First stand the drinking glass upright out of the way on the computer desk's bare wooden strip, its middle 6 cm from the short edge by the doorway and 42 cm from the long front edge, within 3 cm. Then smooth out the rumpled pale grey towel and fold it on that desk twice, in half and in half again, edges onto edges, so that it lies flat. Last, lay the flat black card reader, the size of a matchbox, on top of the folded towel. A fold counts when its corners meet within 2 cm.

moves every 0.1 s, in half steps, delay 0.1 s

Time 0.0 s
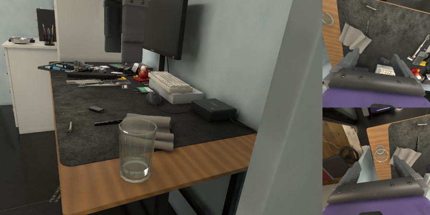C521 R486511341500600500456500590094e439415296 L468505427500600500456500590094e399427407

hold
R501506502503498497500
R505514503506496492500
R509526508510492484500
R513538512514488477500
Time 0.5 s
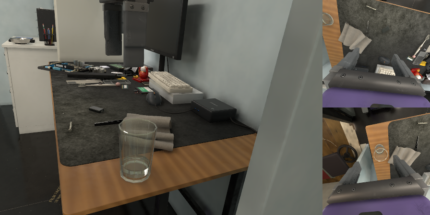C521 R487514342506600504453499588094e438415295 L468505427500600500456500590094e399426407

R516546515519486473500
R517548517522486470500
R517548517522484470500
R516548518519484470500
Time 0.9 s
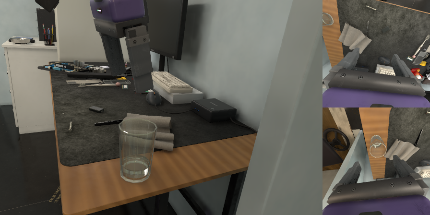C521 R491525345527593523442497581094e439415295 L468505427500600500456500590094e399427407

R516548518519484470500
R514546519522484470500
R514542519522484470500
R516540518522486470500
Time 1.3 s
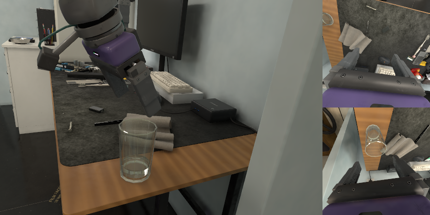C521 R494535350542581541432498573094e439419311 L468505427500600500456500590094e399426407

R515534514517488474500
R511524509513490481500
R507514505508494488500
hold
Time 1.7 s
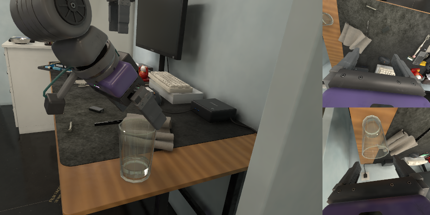C521 R496540351548572550427500569094e444427321 L468505427500600500456500590094e399426407

hold
R500502503
R504526505
R508552509
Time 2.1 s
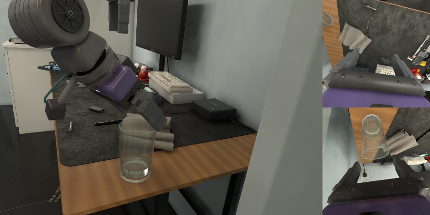C521 R496542352548572550427500569094e445429322 L468505427500600500456500590094e399426407

R509564511
R508562509
R504550505
R501536502
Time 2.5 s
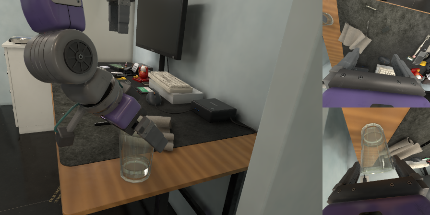C521 R498556353548572550427500569094e451440328 L468505427500600500456500590094e399426407

R500518500
R500506500
hold
hold
R500500500500500500493
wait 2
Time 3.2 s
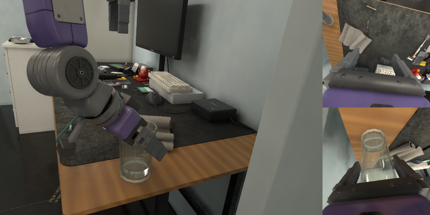C521 R498557354548572550427500569094e452443329 L468505427500600500456500590094e399427407

hold
R500500500500500500493
hold
R500500500500500500493
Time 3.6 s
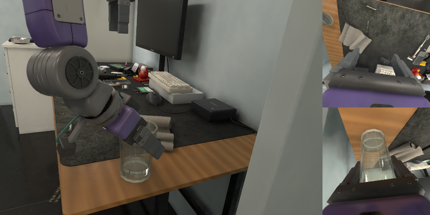C521 R498557354548572550427500569081e452443329 L468505427500600500456500590094e399427407

hold
hold
hold
R512474505
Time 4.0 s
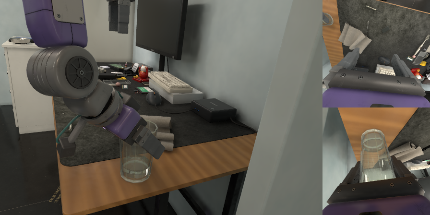C521 R498557354548572550427500569081e452443329 L468505427500600500456500590094e399427407

R529452512500502500500
R552454524500510500500
R572470531500520500500
R590480536500528500500e496514522
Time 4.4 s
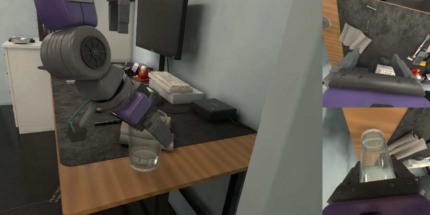C521 R506550357550572548431500572081e450438327 L468505427500600500456500590094e399426407

R596486538500530500500e499526530
R599490541502528499500e508538528
R598492543502524499500e519546518
R599498544500514500500e531554502
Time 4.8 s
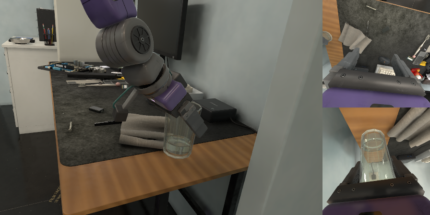C521 R526548366559572536447500585081e452445332 L468505427500600500456500590094e399427407

R597504545500506500500
R596512544
R592520542
R581524536
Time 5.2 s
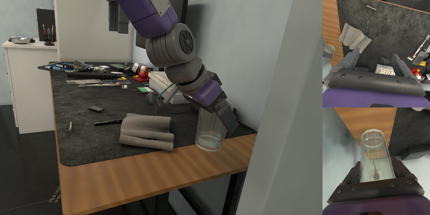C521 R549550378560572533452500587081e462463328 L468505427500600500456500590094e399426407

R566528527
R543530516
R522528507
R508516503
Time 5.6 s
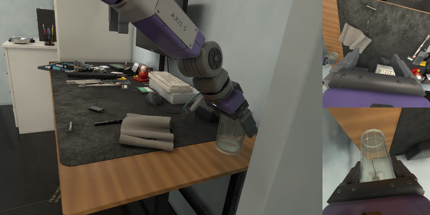C521 R559557382560572533452500587081e465484326 L468505427500600500456500590094e399426407

hold
hold
hold
hold
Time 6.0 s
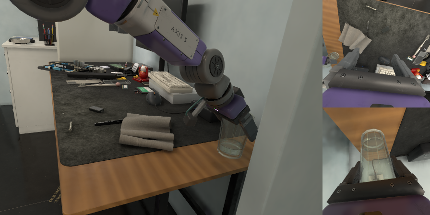C521 R559557382561572534451500587081e465485326 L468505427500600500456500590094e399426407

R500502500500500500513
hold
hold
hold
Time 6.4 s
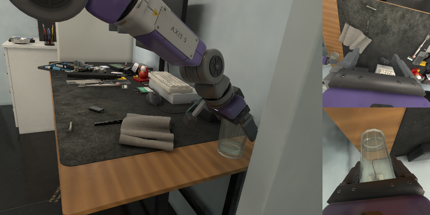C521 R559557382561572533451500587084e465485326 L468505427500600500456500590094e399426407

hold
hold
hold
hold
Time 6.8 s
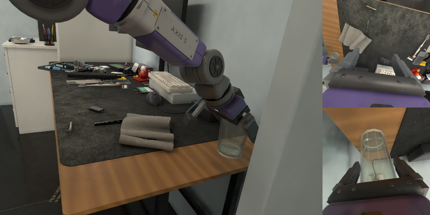C521 R559557382561572534451500587094e465485326 L468505427500600500456500590094e399426407

R481490493 L496510501500504500460
R462480483 L494522502500510500460
R447468472 L487538503500518497460
R432464464 L481556506499526496500
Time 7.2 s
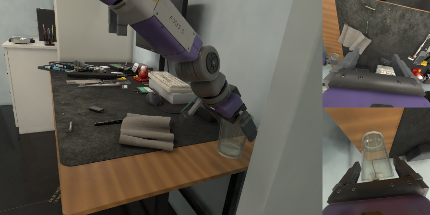C521 R554555380561572534451500587094e464469327 L467508428500600500460500592092e398427408

R428458457 L475572508499532496463
R435460456498502504500 L474580509500536494500
R445462458497502508500 L475582508500536494500
R449462457495502510500 L475582508500536494500
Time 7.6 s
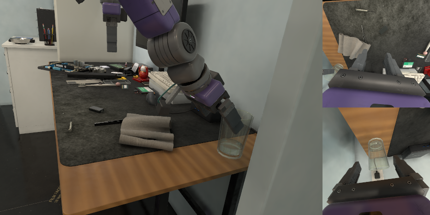C521 R540546371560573533452500588094e456448328 L462524429504600500484501599048e397430413

R449462454495502510500 L474584507499536496500
R451460453494504511500 L472584508500538497500
R453458448493504514500 L472582508502538496500
R453454443492502515500 L472582508500536494500
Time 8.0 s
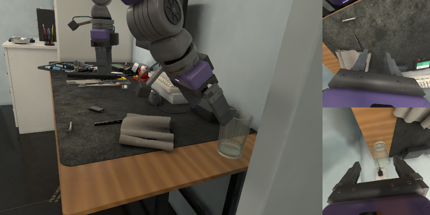C521 R529536359555579528455500589094e451434321 L456544431507600498515501599048e397436419

R452450436490502516500 L475578508499534496500
R452444433490500516500 L477572507499532496500
R456438427492500518500 L481554506500524497500
R460436421492500518500 L489532502500514497500
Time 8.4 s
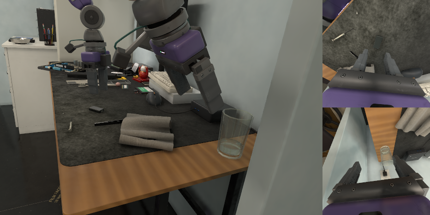C521 R520525346547585523456500590094e445421303 L451559432509600496536501593048e398444425

R468436417492500518500 L496512501502506499500
R472436416490498519500 L498504501
R476442423492498518500 L501502502500500500500
R482452436493500514500
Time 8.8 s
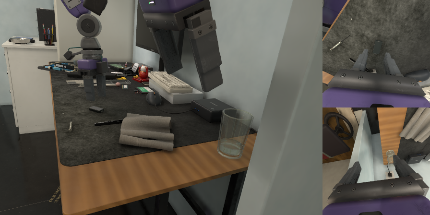C521 R513512328536592517456500590094e438415285 L450561432509599496540500592048e398445426

R489468459495500510500
R496486483
hold
hold
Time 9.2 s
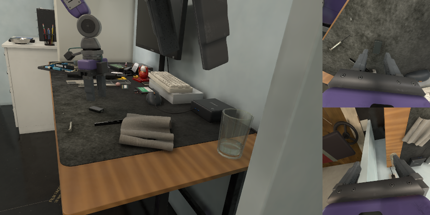C521 R511506321531594515456500590094e436413282 L450561433510599496540500592048e398445426

hold
L506528500
L511556501
L508560501
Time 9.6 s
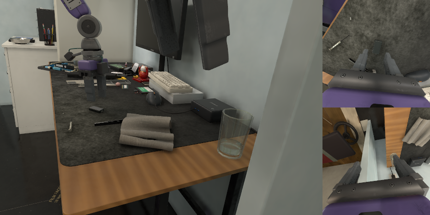C521 R511506321531594515456500590094e436414282 L452567433509599496540500592048e401450426

L504544502
L500524500
hold
L500502500
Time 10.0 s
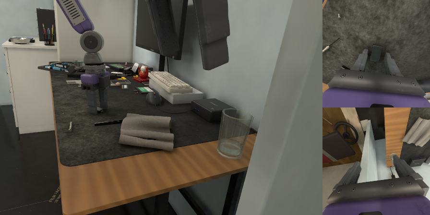C521 R511506321531594515455500590094e436414282 L452573433510599496540500592047e403454427

hold
L500502500500500500493
hold
hold
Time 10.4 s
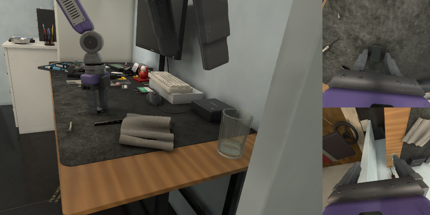C521 R511506321531594515455500590094e436414282 L452573433509599496540500592046e403454427

L500502500500500500493
hold
L500502500500500500493
hold
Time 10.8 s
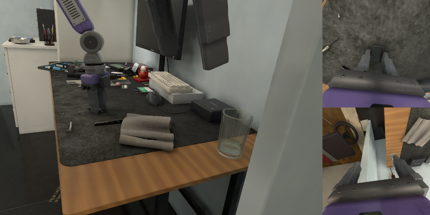C521 R511506321531594515455500590094e436414282 L452573433509599496540500592029e403454427

L500502500500500500493
hold
L500502500499500498493
hold
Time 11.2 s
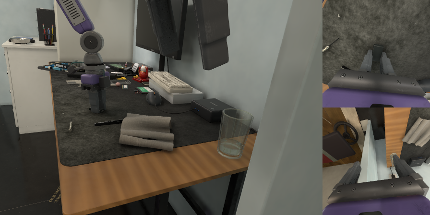C521 R511506321531594515455500590094e436414282 L452573433510599496540500592025e403454427

L500502500500500500493
hold
hold
L510482505
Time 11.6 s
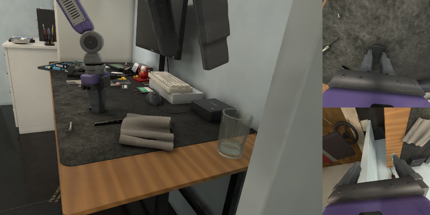C521 R511506321531594515455500590094e436414282 L452573433509599496540500592025e403454427

L523466512
L552472524
L578490535
L593500544
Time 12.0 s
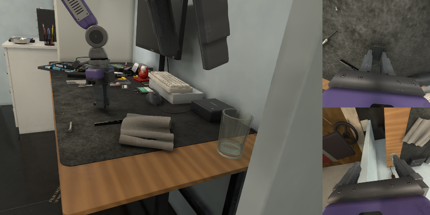C521 R511506321531594515456500590094e436414282 L460568437509599496540500592025e405458427

L596502547
L588502540
L574504534
L549518523
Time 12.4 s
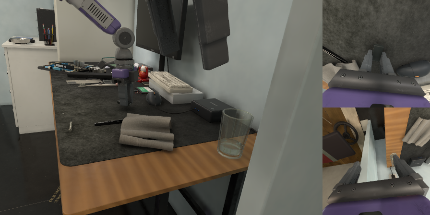C521 R511506321531594515455500590094e436414282 L480569447509599495540501592025e414477423

L525530513
L511522506
hold
L501502502
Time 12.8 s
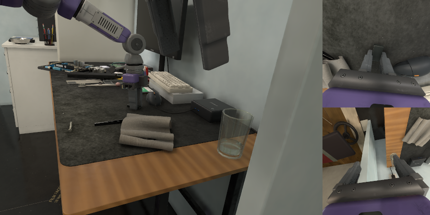C521 R511506321531594515456500590094e436414282 L484573449509599496540500592025e416486420

hold
L500502500500500500510
L500502500500500500508
hold
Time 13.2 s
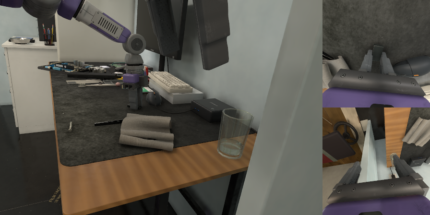C521 R511506321531594515455500590094e436414282 L484573449509599496540500592025e416486420

hold
hold
hold
hold
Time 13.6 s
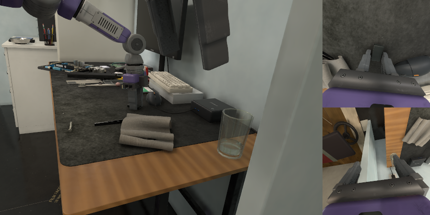C521 R511506321531594515455500590094e436414282 L484573449509599496540500592033e416486420

hold
L500468500
L502436499
L509416487501496502500
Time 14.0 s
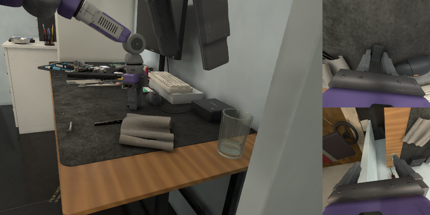C521 R512506321531594515455500590094e436414282 L484569449510599496540500592033e416479421

L515420468500488506500
L526430451501480507500
L533450434502474506500
L537486423501472502500
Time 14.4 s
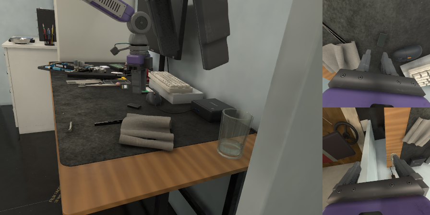C521 R511506321531594515455500590094e436414282 L489552439506600498527500596033e419469415

L535518422500472497500
L531540428498474494500
L527542442499480493500
L515528466499488496500
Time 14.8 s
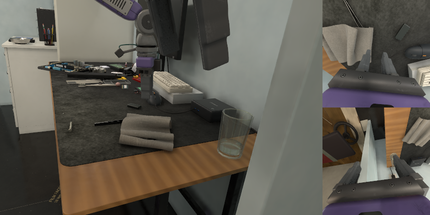C521 R511506321531594515455500590094e436414282 L495557425509600499510500599033e424470408

hold
hold
hold
hold
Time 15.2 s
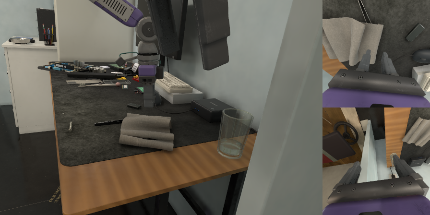C521 R511506321531594515456500590094e436414282 L497559422510599499507500600033e424471407

L500530503500500500495
L501560504500498500500
L501566504
L500550503
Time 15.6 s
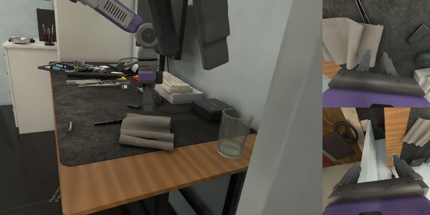C521 R512506321531594515455500590094e436414282 L497569423510599499506501600028e425479406

L498526501
L500508500502500499500
hold
hold
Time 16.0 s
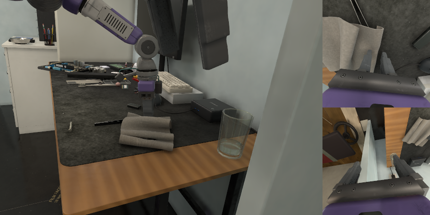C521 R511506321531594515455500590094e436414282 L497572423511599499506500600028e426481406

hold
hold
L500504500500500500472
hold
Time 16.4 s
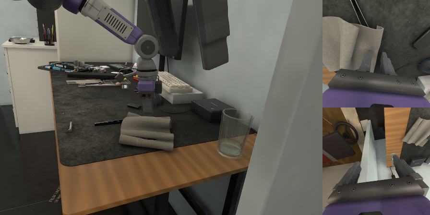C521 R511506321531594515455500590094e436414282 L497572423511599499506500600028e426481406

hold
hold
hold
hold
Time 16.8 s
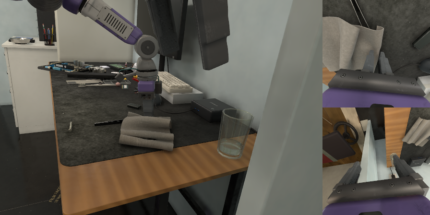C521 R511506321531594515455500590094e436414282 L497572423511599499506500600006e426481406

L497506497
hold
hold
hold
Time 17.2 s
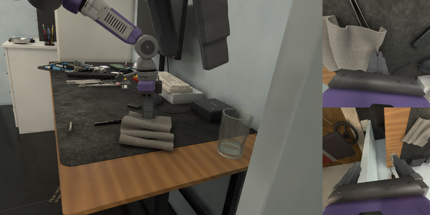C521 R511506321531594515455500590094e436414282 L497572423511599500505500600004e426481406

hold
L497472497
L498438494
L498418489500498500500e489432509
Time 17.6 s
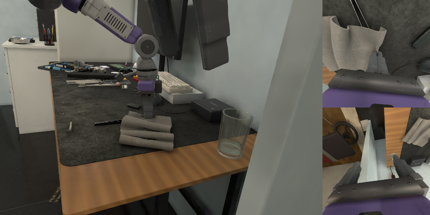C521 R512506321531594515455500590094e436414282 L497566423511599499506500600004e425475407

L493418477500496500500
L490416461500492500500
L487416445500488503500
L484418432500486503500
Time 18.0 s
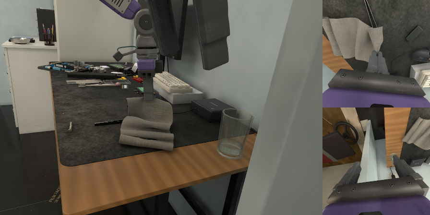C521 R511506321531594515455500590094e436414282 L495548415511599500500500600004e422457406

L481420424500484500500
L480422422500482500500
L480422422498482501500
L482422421498484501500
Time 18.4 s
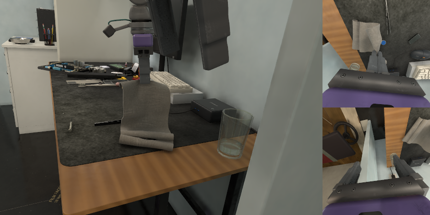C521 R511506321531594515455500590094e436414282 L492533400511599501489500599004e417440397

L483422422500484500500
L483420425501482502500
L483416428501482502500
L485410434498484501500
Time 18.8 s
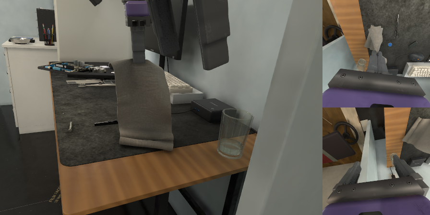C521 R511506321531594515455500590094e436414282 L489515384510599503476500597004e412429388

L487406440498486501500
L490404445500486500500
L491404447500486500500
L490402448500486500500
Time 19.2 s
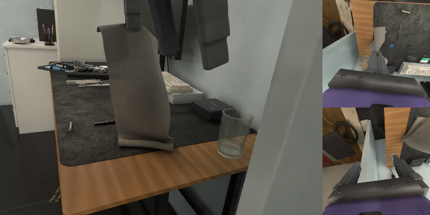C521 R511506321531594515455500590094e436414282 L486495371510599504466500594004e407422381

L489402451500488500500
L492408454500488500500
L493422461500490500500
L494458481500494500500
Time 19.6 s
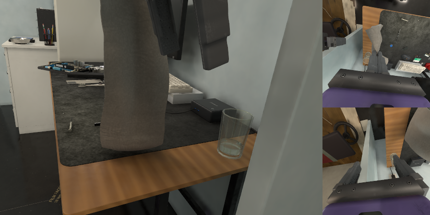C521 R511506321531594515455500590094e436414282 L484474360510599504458500591004e406419374

L492496507500496500500
L485536537
L474564559
L469578572
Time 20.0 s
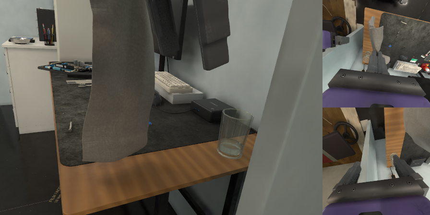C521 R511506321531594515455500590094e436414282 L481478366510599505456500590004e402417378

L466578574
L468574576
L467570578
L467568581
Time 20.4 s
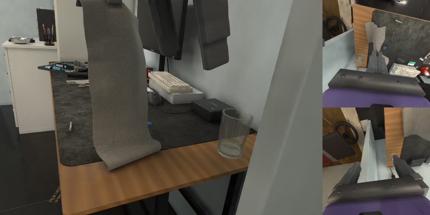C521 R511506321531594515455500590094e436414282 L474493380510599505456500590004e396415387

L467564581
L467562584
L468562586
L467562587
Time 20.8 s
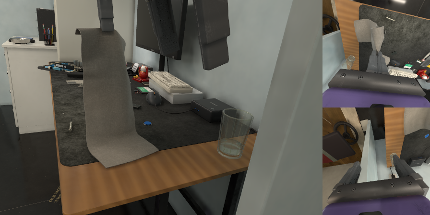C521 R511506321531594515455500590094e436414282 L466508400510599505456500590004e393416396

L465562585
L467562584e495520546
L467562584
L465562585
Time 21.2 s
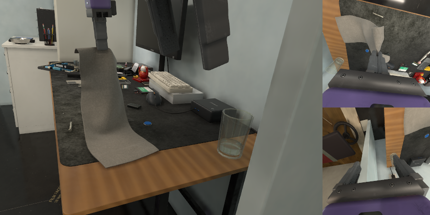C521 R511506321531594515455500590094e436414282 L458522418510599505456500590004e392420405

L464564584
L464562584
L464562587
L464562587
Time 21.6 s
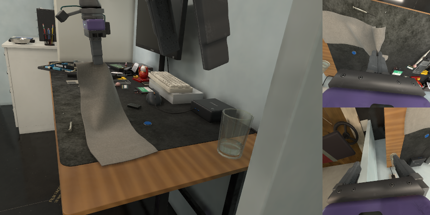C521 R511506321531594515455500590094e436414282 L451534434510599505456500590004e392427415

L463564585
L465566578
L469568572
L474574562
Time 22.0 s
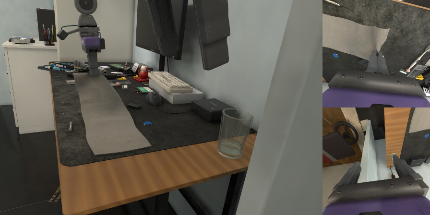C521 R511506321531594515455500590094e436414282 L442548451510599505456500590004e391438425

L478580551500500500500
L482578537
L488568526
L493540514
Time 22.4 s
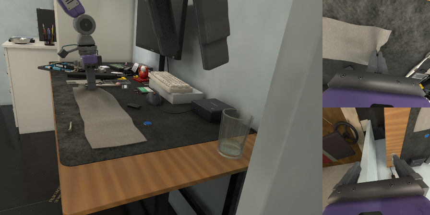C521 R511506321531594515455500590094e436414282 L438565461509599504456500590004e392450432

L497514505
hold
hold
hold
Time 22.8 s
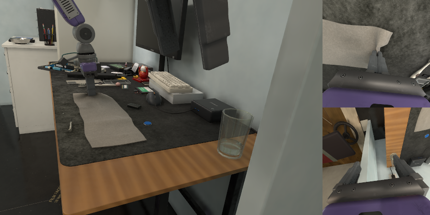C521 R511506321531594515455500590094e436414282 L437568462510599505456500590004e393452433

L508470488
L515438474501498502500
L520420462504498502500
L522418452504500502500
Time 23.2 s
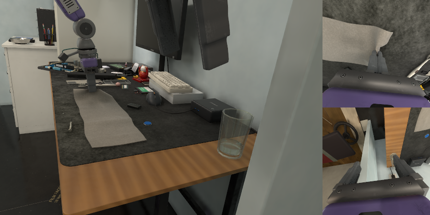C521 R511506321531594515455500590094e436414282 L439560459509599506455499590004e393443428

L525420444505500503500
L530424437507500505500
L534430429507500505500
L535438425508500503500
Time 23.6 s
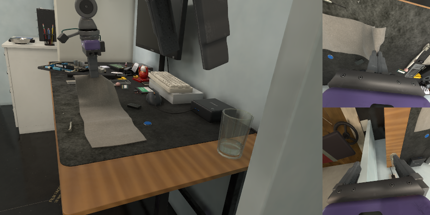C521 R511506321531594515455500590094e436414282 L445543446507599510456494590004e394430416

L538448422510500505500
L538460419511498506500
L540482418511498506500
L540504418512500505500
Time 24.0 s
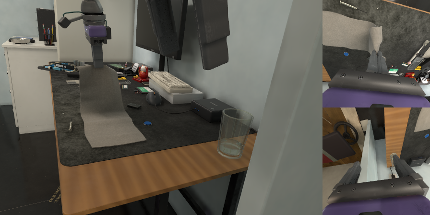C521 R511506321531594515456500590094e436414282 L454533429503599517456486589004e400424402

L540524418514500507500e554518440
L540538418514500507500
L540550421514500507500
L537558423515500505500
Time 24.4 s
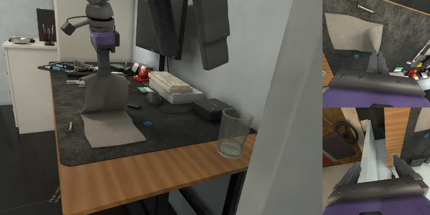C521 R511506321531594515456500590094e436414282 L463539412498597526457476587004e413430388

L534560429515500505500
L530560434514500507500
L530564440512500505500
L527566445511500504500
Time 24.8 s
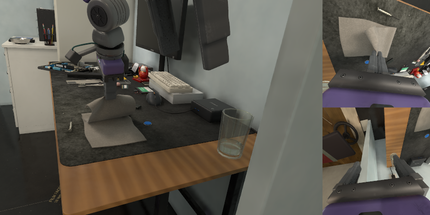C521 R511506321531594515456500590094e436414282 L471554395493593537458463583004e425444373

L522562455508500503500
L517556462
L513548473
L510536481500502500500
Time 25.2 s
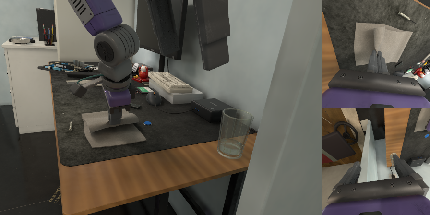C521 R511506321531594515455500590094e436414282 L476566387491591540459460582004e431456366

L505520490
hold
hold
hold
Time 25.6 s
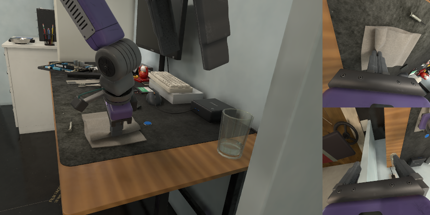C521 R511506321531594515456500590094e436414282 L476568386492591540459460582004e432459365

hold
L500500500500500500518
hold
hold
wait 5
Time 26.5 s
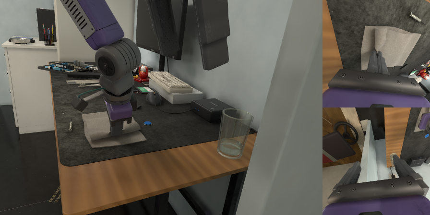C521 R511506321531594515455500590094e436414282 L476568386492591540459460582012e432459365

hold
hold
hold
hold
L505476490
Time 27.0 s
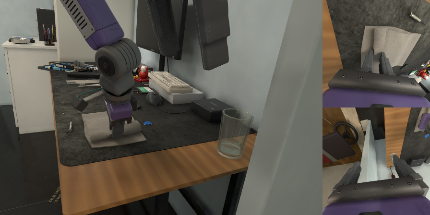C521 R511506321531594515455500590094e436414282 L476568386492591540459460582022e432459365

L507450483
L498428501493500498500
L484426530482498497500
L475450556475498495500
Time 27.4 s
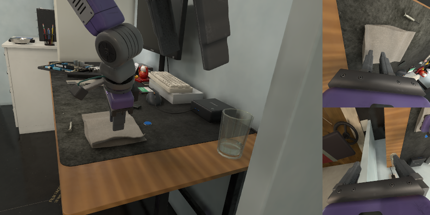C521 R511506321531594515455500590094e436414282 L476555387493593535458465584022e427447370

L466480571472498495500
L463498582472498495500
L464502587472498495500
L462510591475498495500
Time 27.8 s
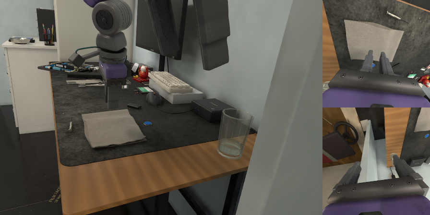C521 R511506321531594515455500590094e436414282 L469553401496598518457482588022e419440392

L464516590478498496500
L469528580482500497500
L475532566486500496500
L484524540
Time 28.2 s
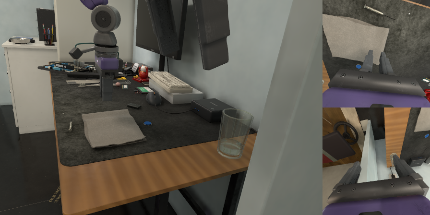C521 R511506321531594515455500590094e436414282 L460558420500600501456499590022e411443411

L496508514497500500500
hold
hold
L501534502500496500514
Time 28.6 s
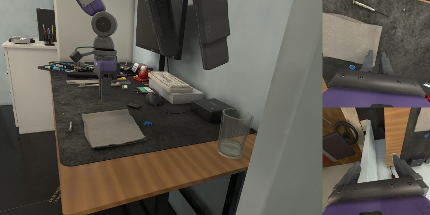C521 R511506321531594515455500590094e436414282 L460559422500600500456500590022e411445413

L501566504500494500500
L501570504
L501550502
L500526500
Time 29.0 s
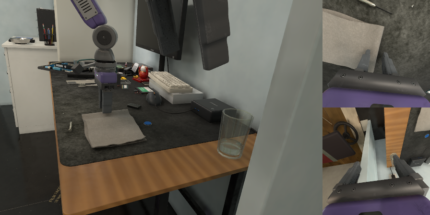C521 R512506321531594515455500590094e436414282 L460571423500600500453500588036e415454413

hold
hold
hold
L500504500501500502464
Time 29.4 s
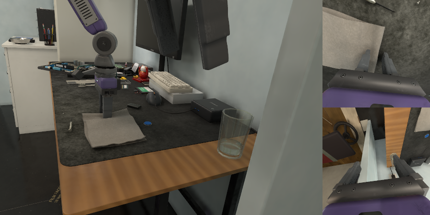C521 R511506321531594515455500590094e436414282 L460572423500600500453500588036e415454414

hold
hold
hold
hold
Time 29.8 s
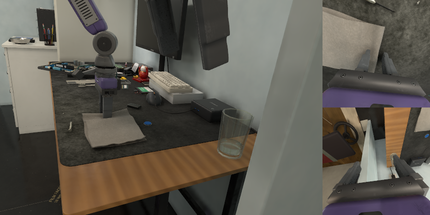C521 R511506321531594515455500590094e436414282 L461572422500600500453500588025e415454413

hold
L495506504
hold
hold
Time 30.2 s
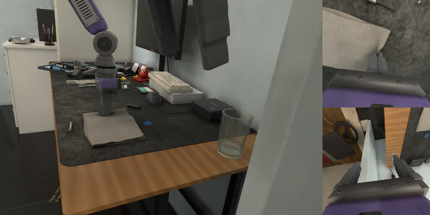C521 R511506321531594515455500590094e436414282 L461572423500600500453500588004e416454413

hold
L504472486504498502500
L511440467510498505500
L522424446517498507500
L527428437522498510500e519456418
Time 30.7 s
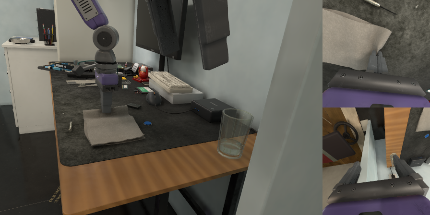C521 R511506321531594515455500590094e436414282 L462564418498600505452495588004e417446404

L530440431527498513500
L530458431529498515500
L529488433532498515500
L529514438532500515500
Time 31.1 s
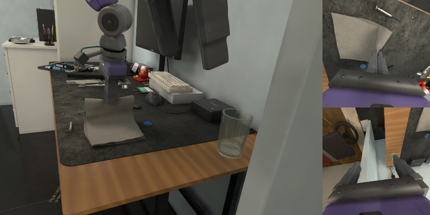C521 R511506321531594515456500590094e436414282 L470553402487596526453471583004e424445384

L525532444533500517500
L522538449533500517500
L520532453532500515500
L519522457532500515500
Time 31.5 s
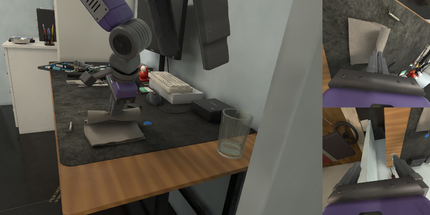C521 R511506321531594515456500590094e436414282 L475560391475584548458446573004e433462365

L517516462526500512500
L514518467521502509500
L510526478
L507534483
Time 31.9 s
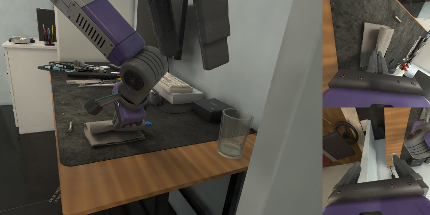C521 R511506321531594515455500590094e436414282 L479564383470574560463433565004e434479356

L503524492
hold
hold
L500500500
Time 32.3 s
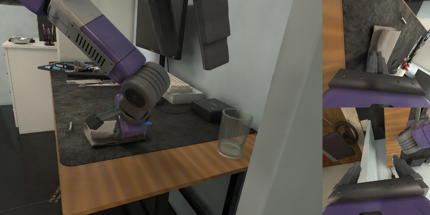C521 R511506321531594515456500590094e436414282 L479567382470575559463434565004e434483356

L500500500501500502500
L500500500
hold
L500500500500500500520
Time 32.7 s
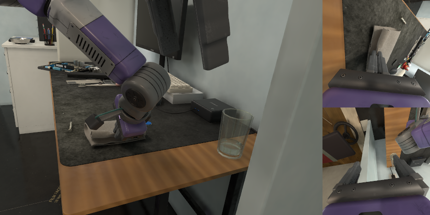C521 R511506321531594515455500590094e436414282 L479567382470574560463433564004e434484356

hold
hold
hold
hold
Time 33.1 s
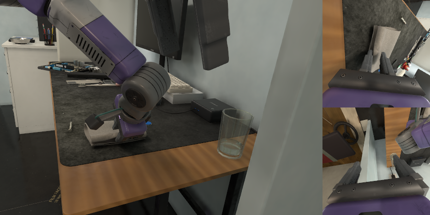C521 R511506321531594515455500590094e436414282 L479567382470574560463433565024e434484356

hold
L505464493500500500524
L508430488
L508432493497502500500
L502458509494506500500
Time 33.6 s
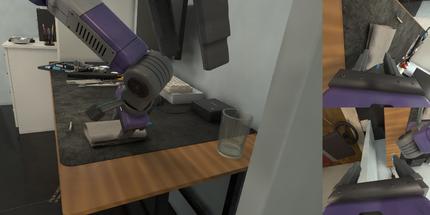C521 R511506321531594515455500590094e436414282 L480558381470575560463433565048e434475355

L504472529489514499500
L504476544485520497500
L505482554479524497500
L504486560476528497500
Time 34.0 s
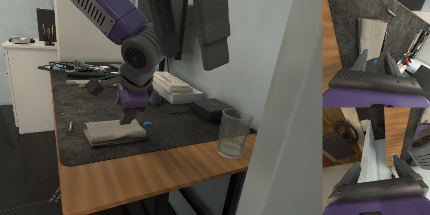C521 R511506321531594515455500590094e436414282 L481552389479582554472442577048e432460362

L504490563476528497500
L504490563476528497500
L505492564476530497500
L505494567476530497500
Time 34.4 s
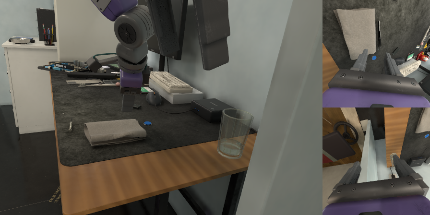C521 R511506321531594515455500590094e436414282 L481550403492591542489458590048e428449377

L504498568476528497500
L505500570476528497500
L504506575476528497500
L505514583476528497500
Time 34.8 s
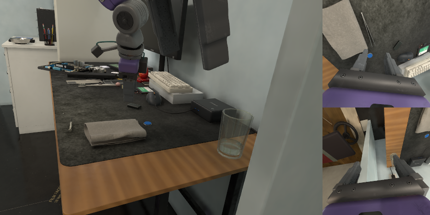C521 R511506321531594515455500590094e436414282 L482549416501596528506472596048e422447396

L505524588476530497500
L505530591476530497500
L505534591477528498500
L505536588477528498500
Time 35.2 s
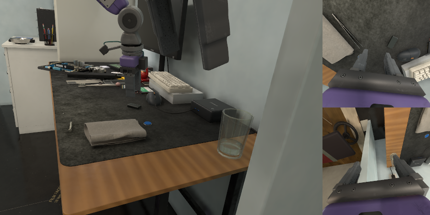C521 R511506321531594515455500590094e436414282 L483556438508599507528491595048e416460416

L503530574482524497500
L502522554487516498500
L501510526493508498500
L501504507
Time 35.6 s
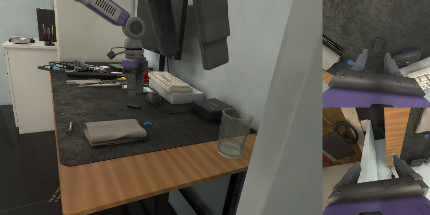C521 R511506321531594515455500590094e436414282 L483560449509599496540500592048e414475422

hold
hold
L500500500
hold
L502516499
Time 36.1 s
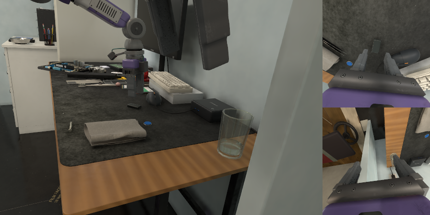C521 R511506321531594515455500590094e436414282 L483561450510599496540500592048e414475422

L506544498
L506560498
L503554497
L500534500
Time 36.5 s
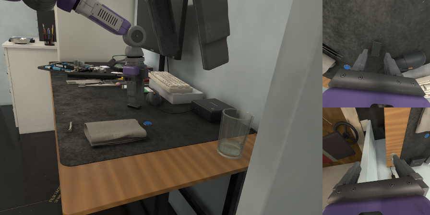C521 R512506321531594515455500590094e436414282 L484570449509599495540500592048e416484420

hold
hold
hold
L502500499500500500493
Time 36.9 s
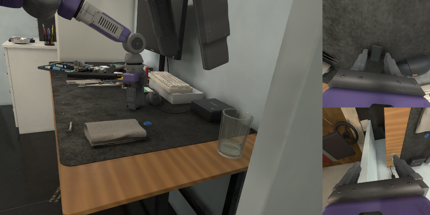C521 R511506321531594515455500590094e436414282 L484573449510599496540500592048e416486420

hold
hold
hold
L500500500500500500493
hold
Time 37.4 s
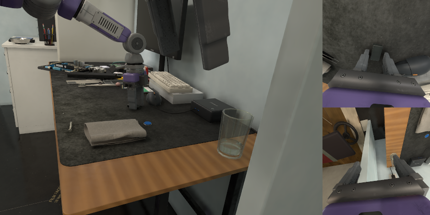C521 R511506321531594515455500590094e436414282 L484573449510599496540500592034e416486420

L500500500500500500493
hold
L500500500500500500493
hold
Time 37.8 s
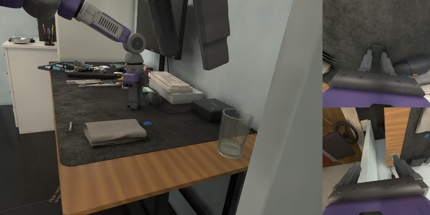C521 R511506321531594515455500590094e436414282 L484573449510599496540500592025e416486420

hold
hold
L500500500500500500493
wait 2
L498470494
L495442485
L491440463
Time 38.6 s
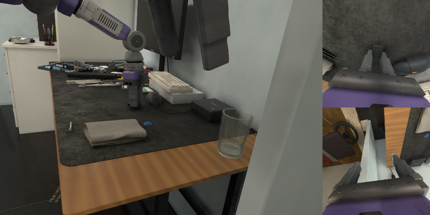C521 R511506321531594515455500590094e436414282 L483565447510599496540500592025e415478421

L488462437
L486476420
L487482408
L484486402
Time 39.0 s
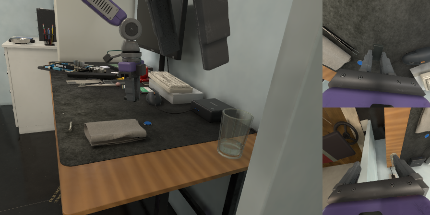C521 R511506321531594515455500590094e436414282 L481560432510599496540500592025e414462419

L485492400e505452472
L485498400e509462468
L486504401e514468461
L484508402e517474456
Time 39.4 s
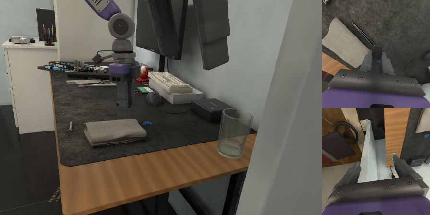C521 R511506321531594515455500590094e436413282 L478560410510599496540500592025e416452412

L484512405
L487516421
L491520441
L495528464
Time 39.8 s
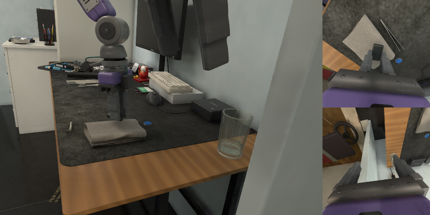C521 R511506321531594515455500590094e436413282 L476563393510599496540500592025e420450403

L496534480
L498524491
hold
R500500500
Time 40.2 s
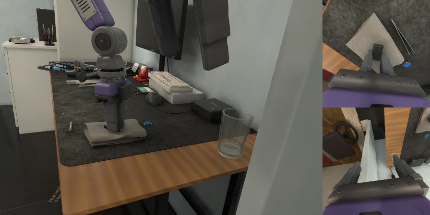C521 R511506321531594515456500590094e436413282 L476568390510599495540500592025e422452401

hold
L500500500500500500518
hold
hold
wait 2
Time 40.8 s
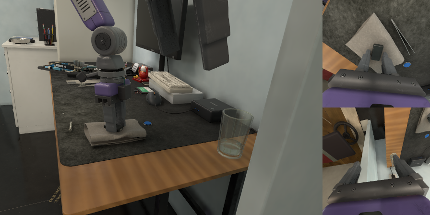C521 R511506321531594515455500590094e436414282 L476567390510599495540500592043e422452401

hold
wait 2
L500462500
L498424504
L487406516
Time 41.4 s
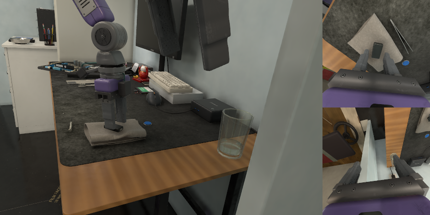C521 R512506321531594515455500590094e436413282 L475557391510599496540500592043e419447402

L474408531
L462412548
L456420559
L456434556
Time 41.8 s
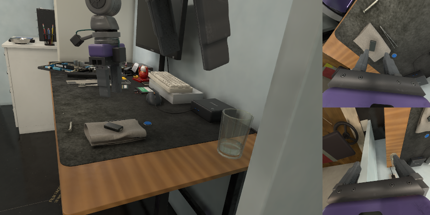C521 R511506321531594515455500590094e436414282 L467539401510599496540500592043e406433407

L464450547
L480474525
L494492508
L500500500
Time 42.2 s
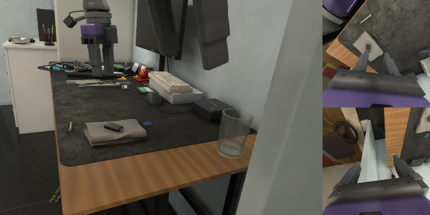C521 R511506321531594515455500590094e436414282 L463534406510599495540500592043e399428410

hold
hold
hold
hold
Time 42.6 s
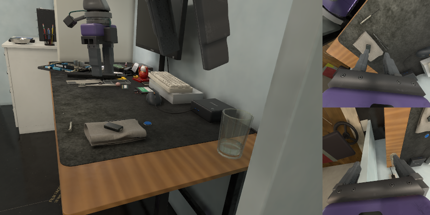C521 R511506321531594515455500590094e436413282 L463534406510599495540500592043e399428410

hold
hold
hold
hold
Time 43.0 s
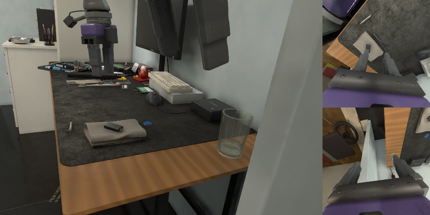C521 R511506321531594515455500590094e436413282 L463534406510599495540500592043e399429410

done
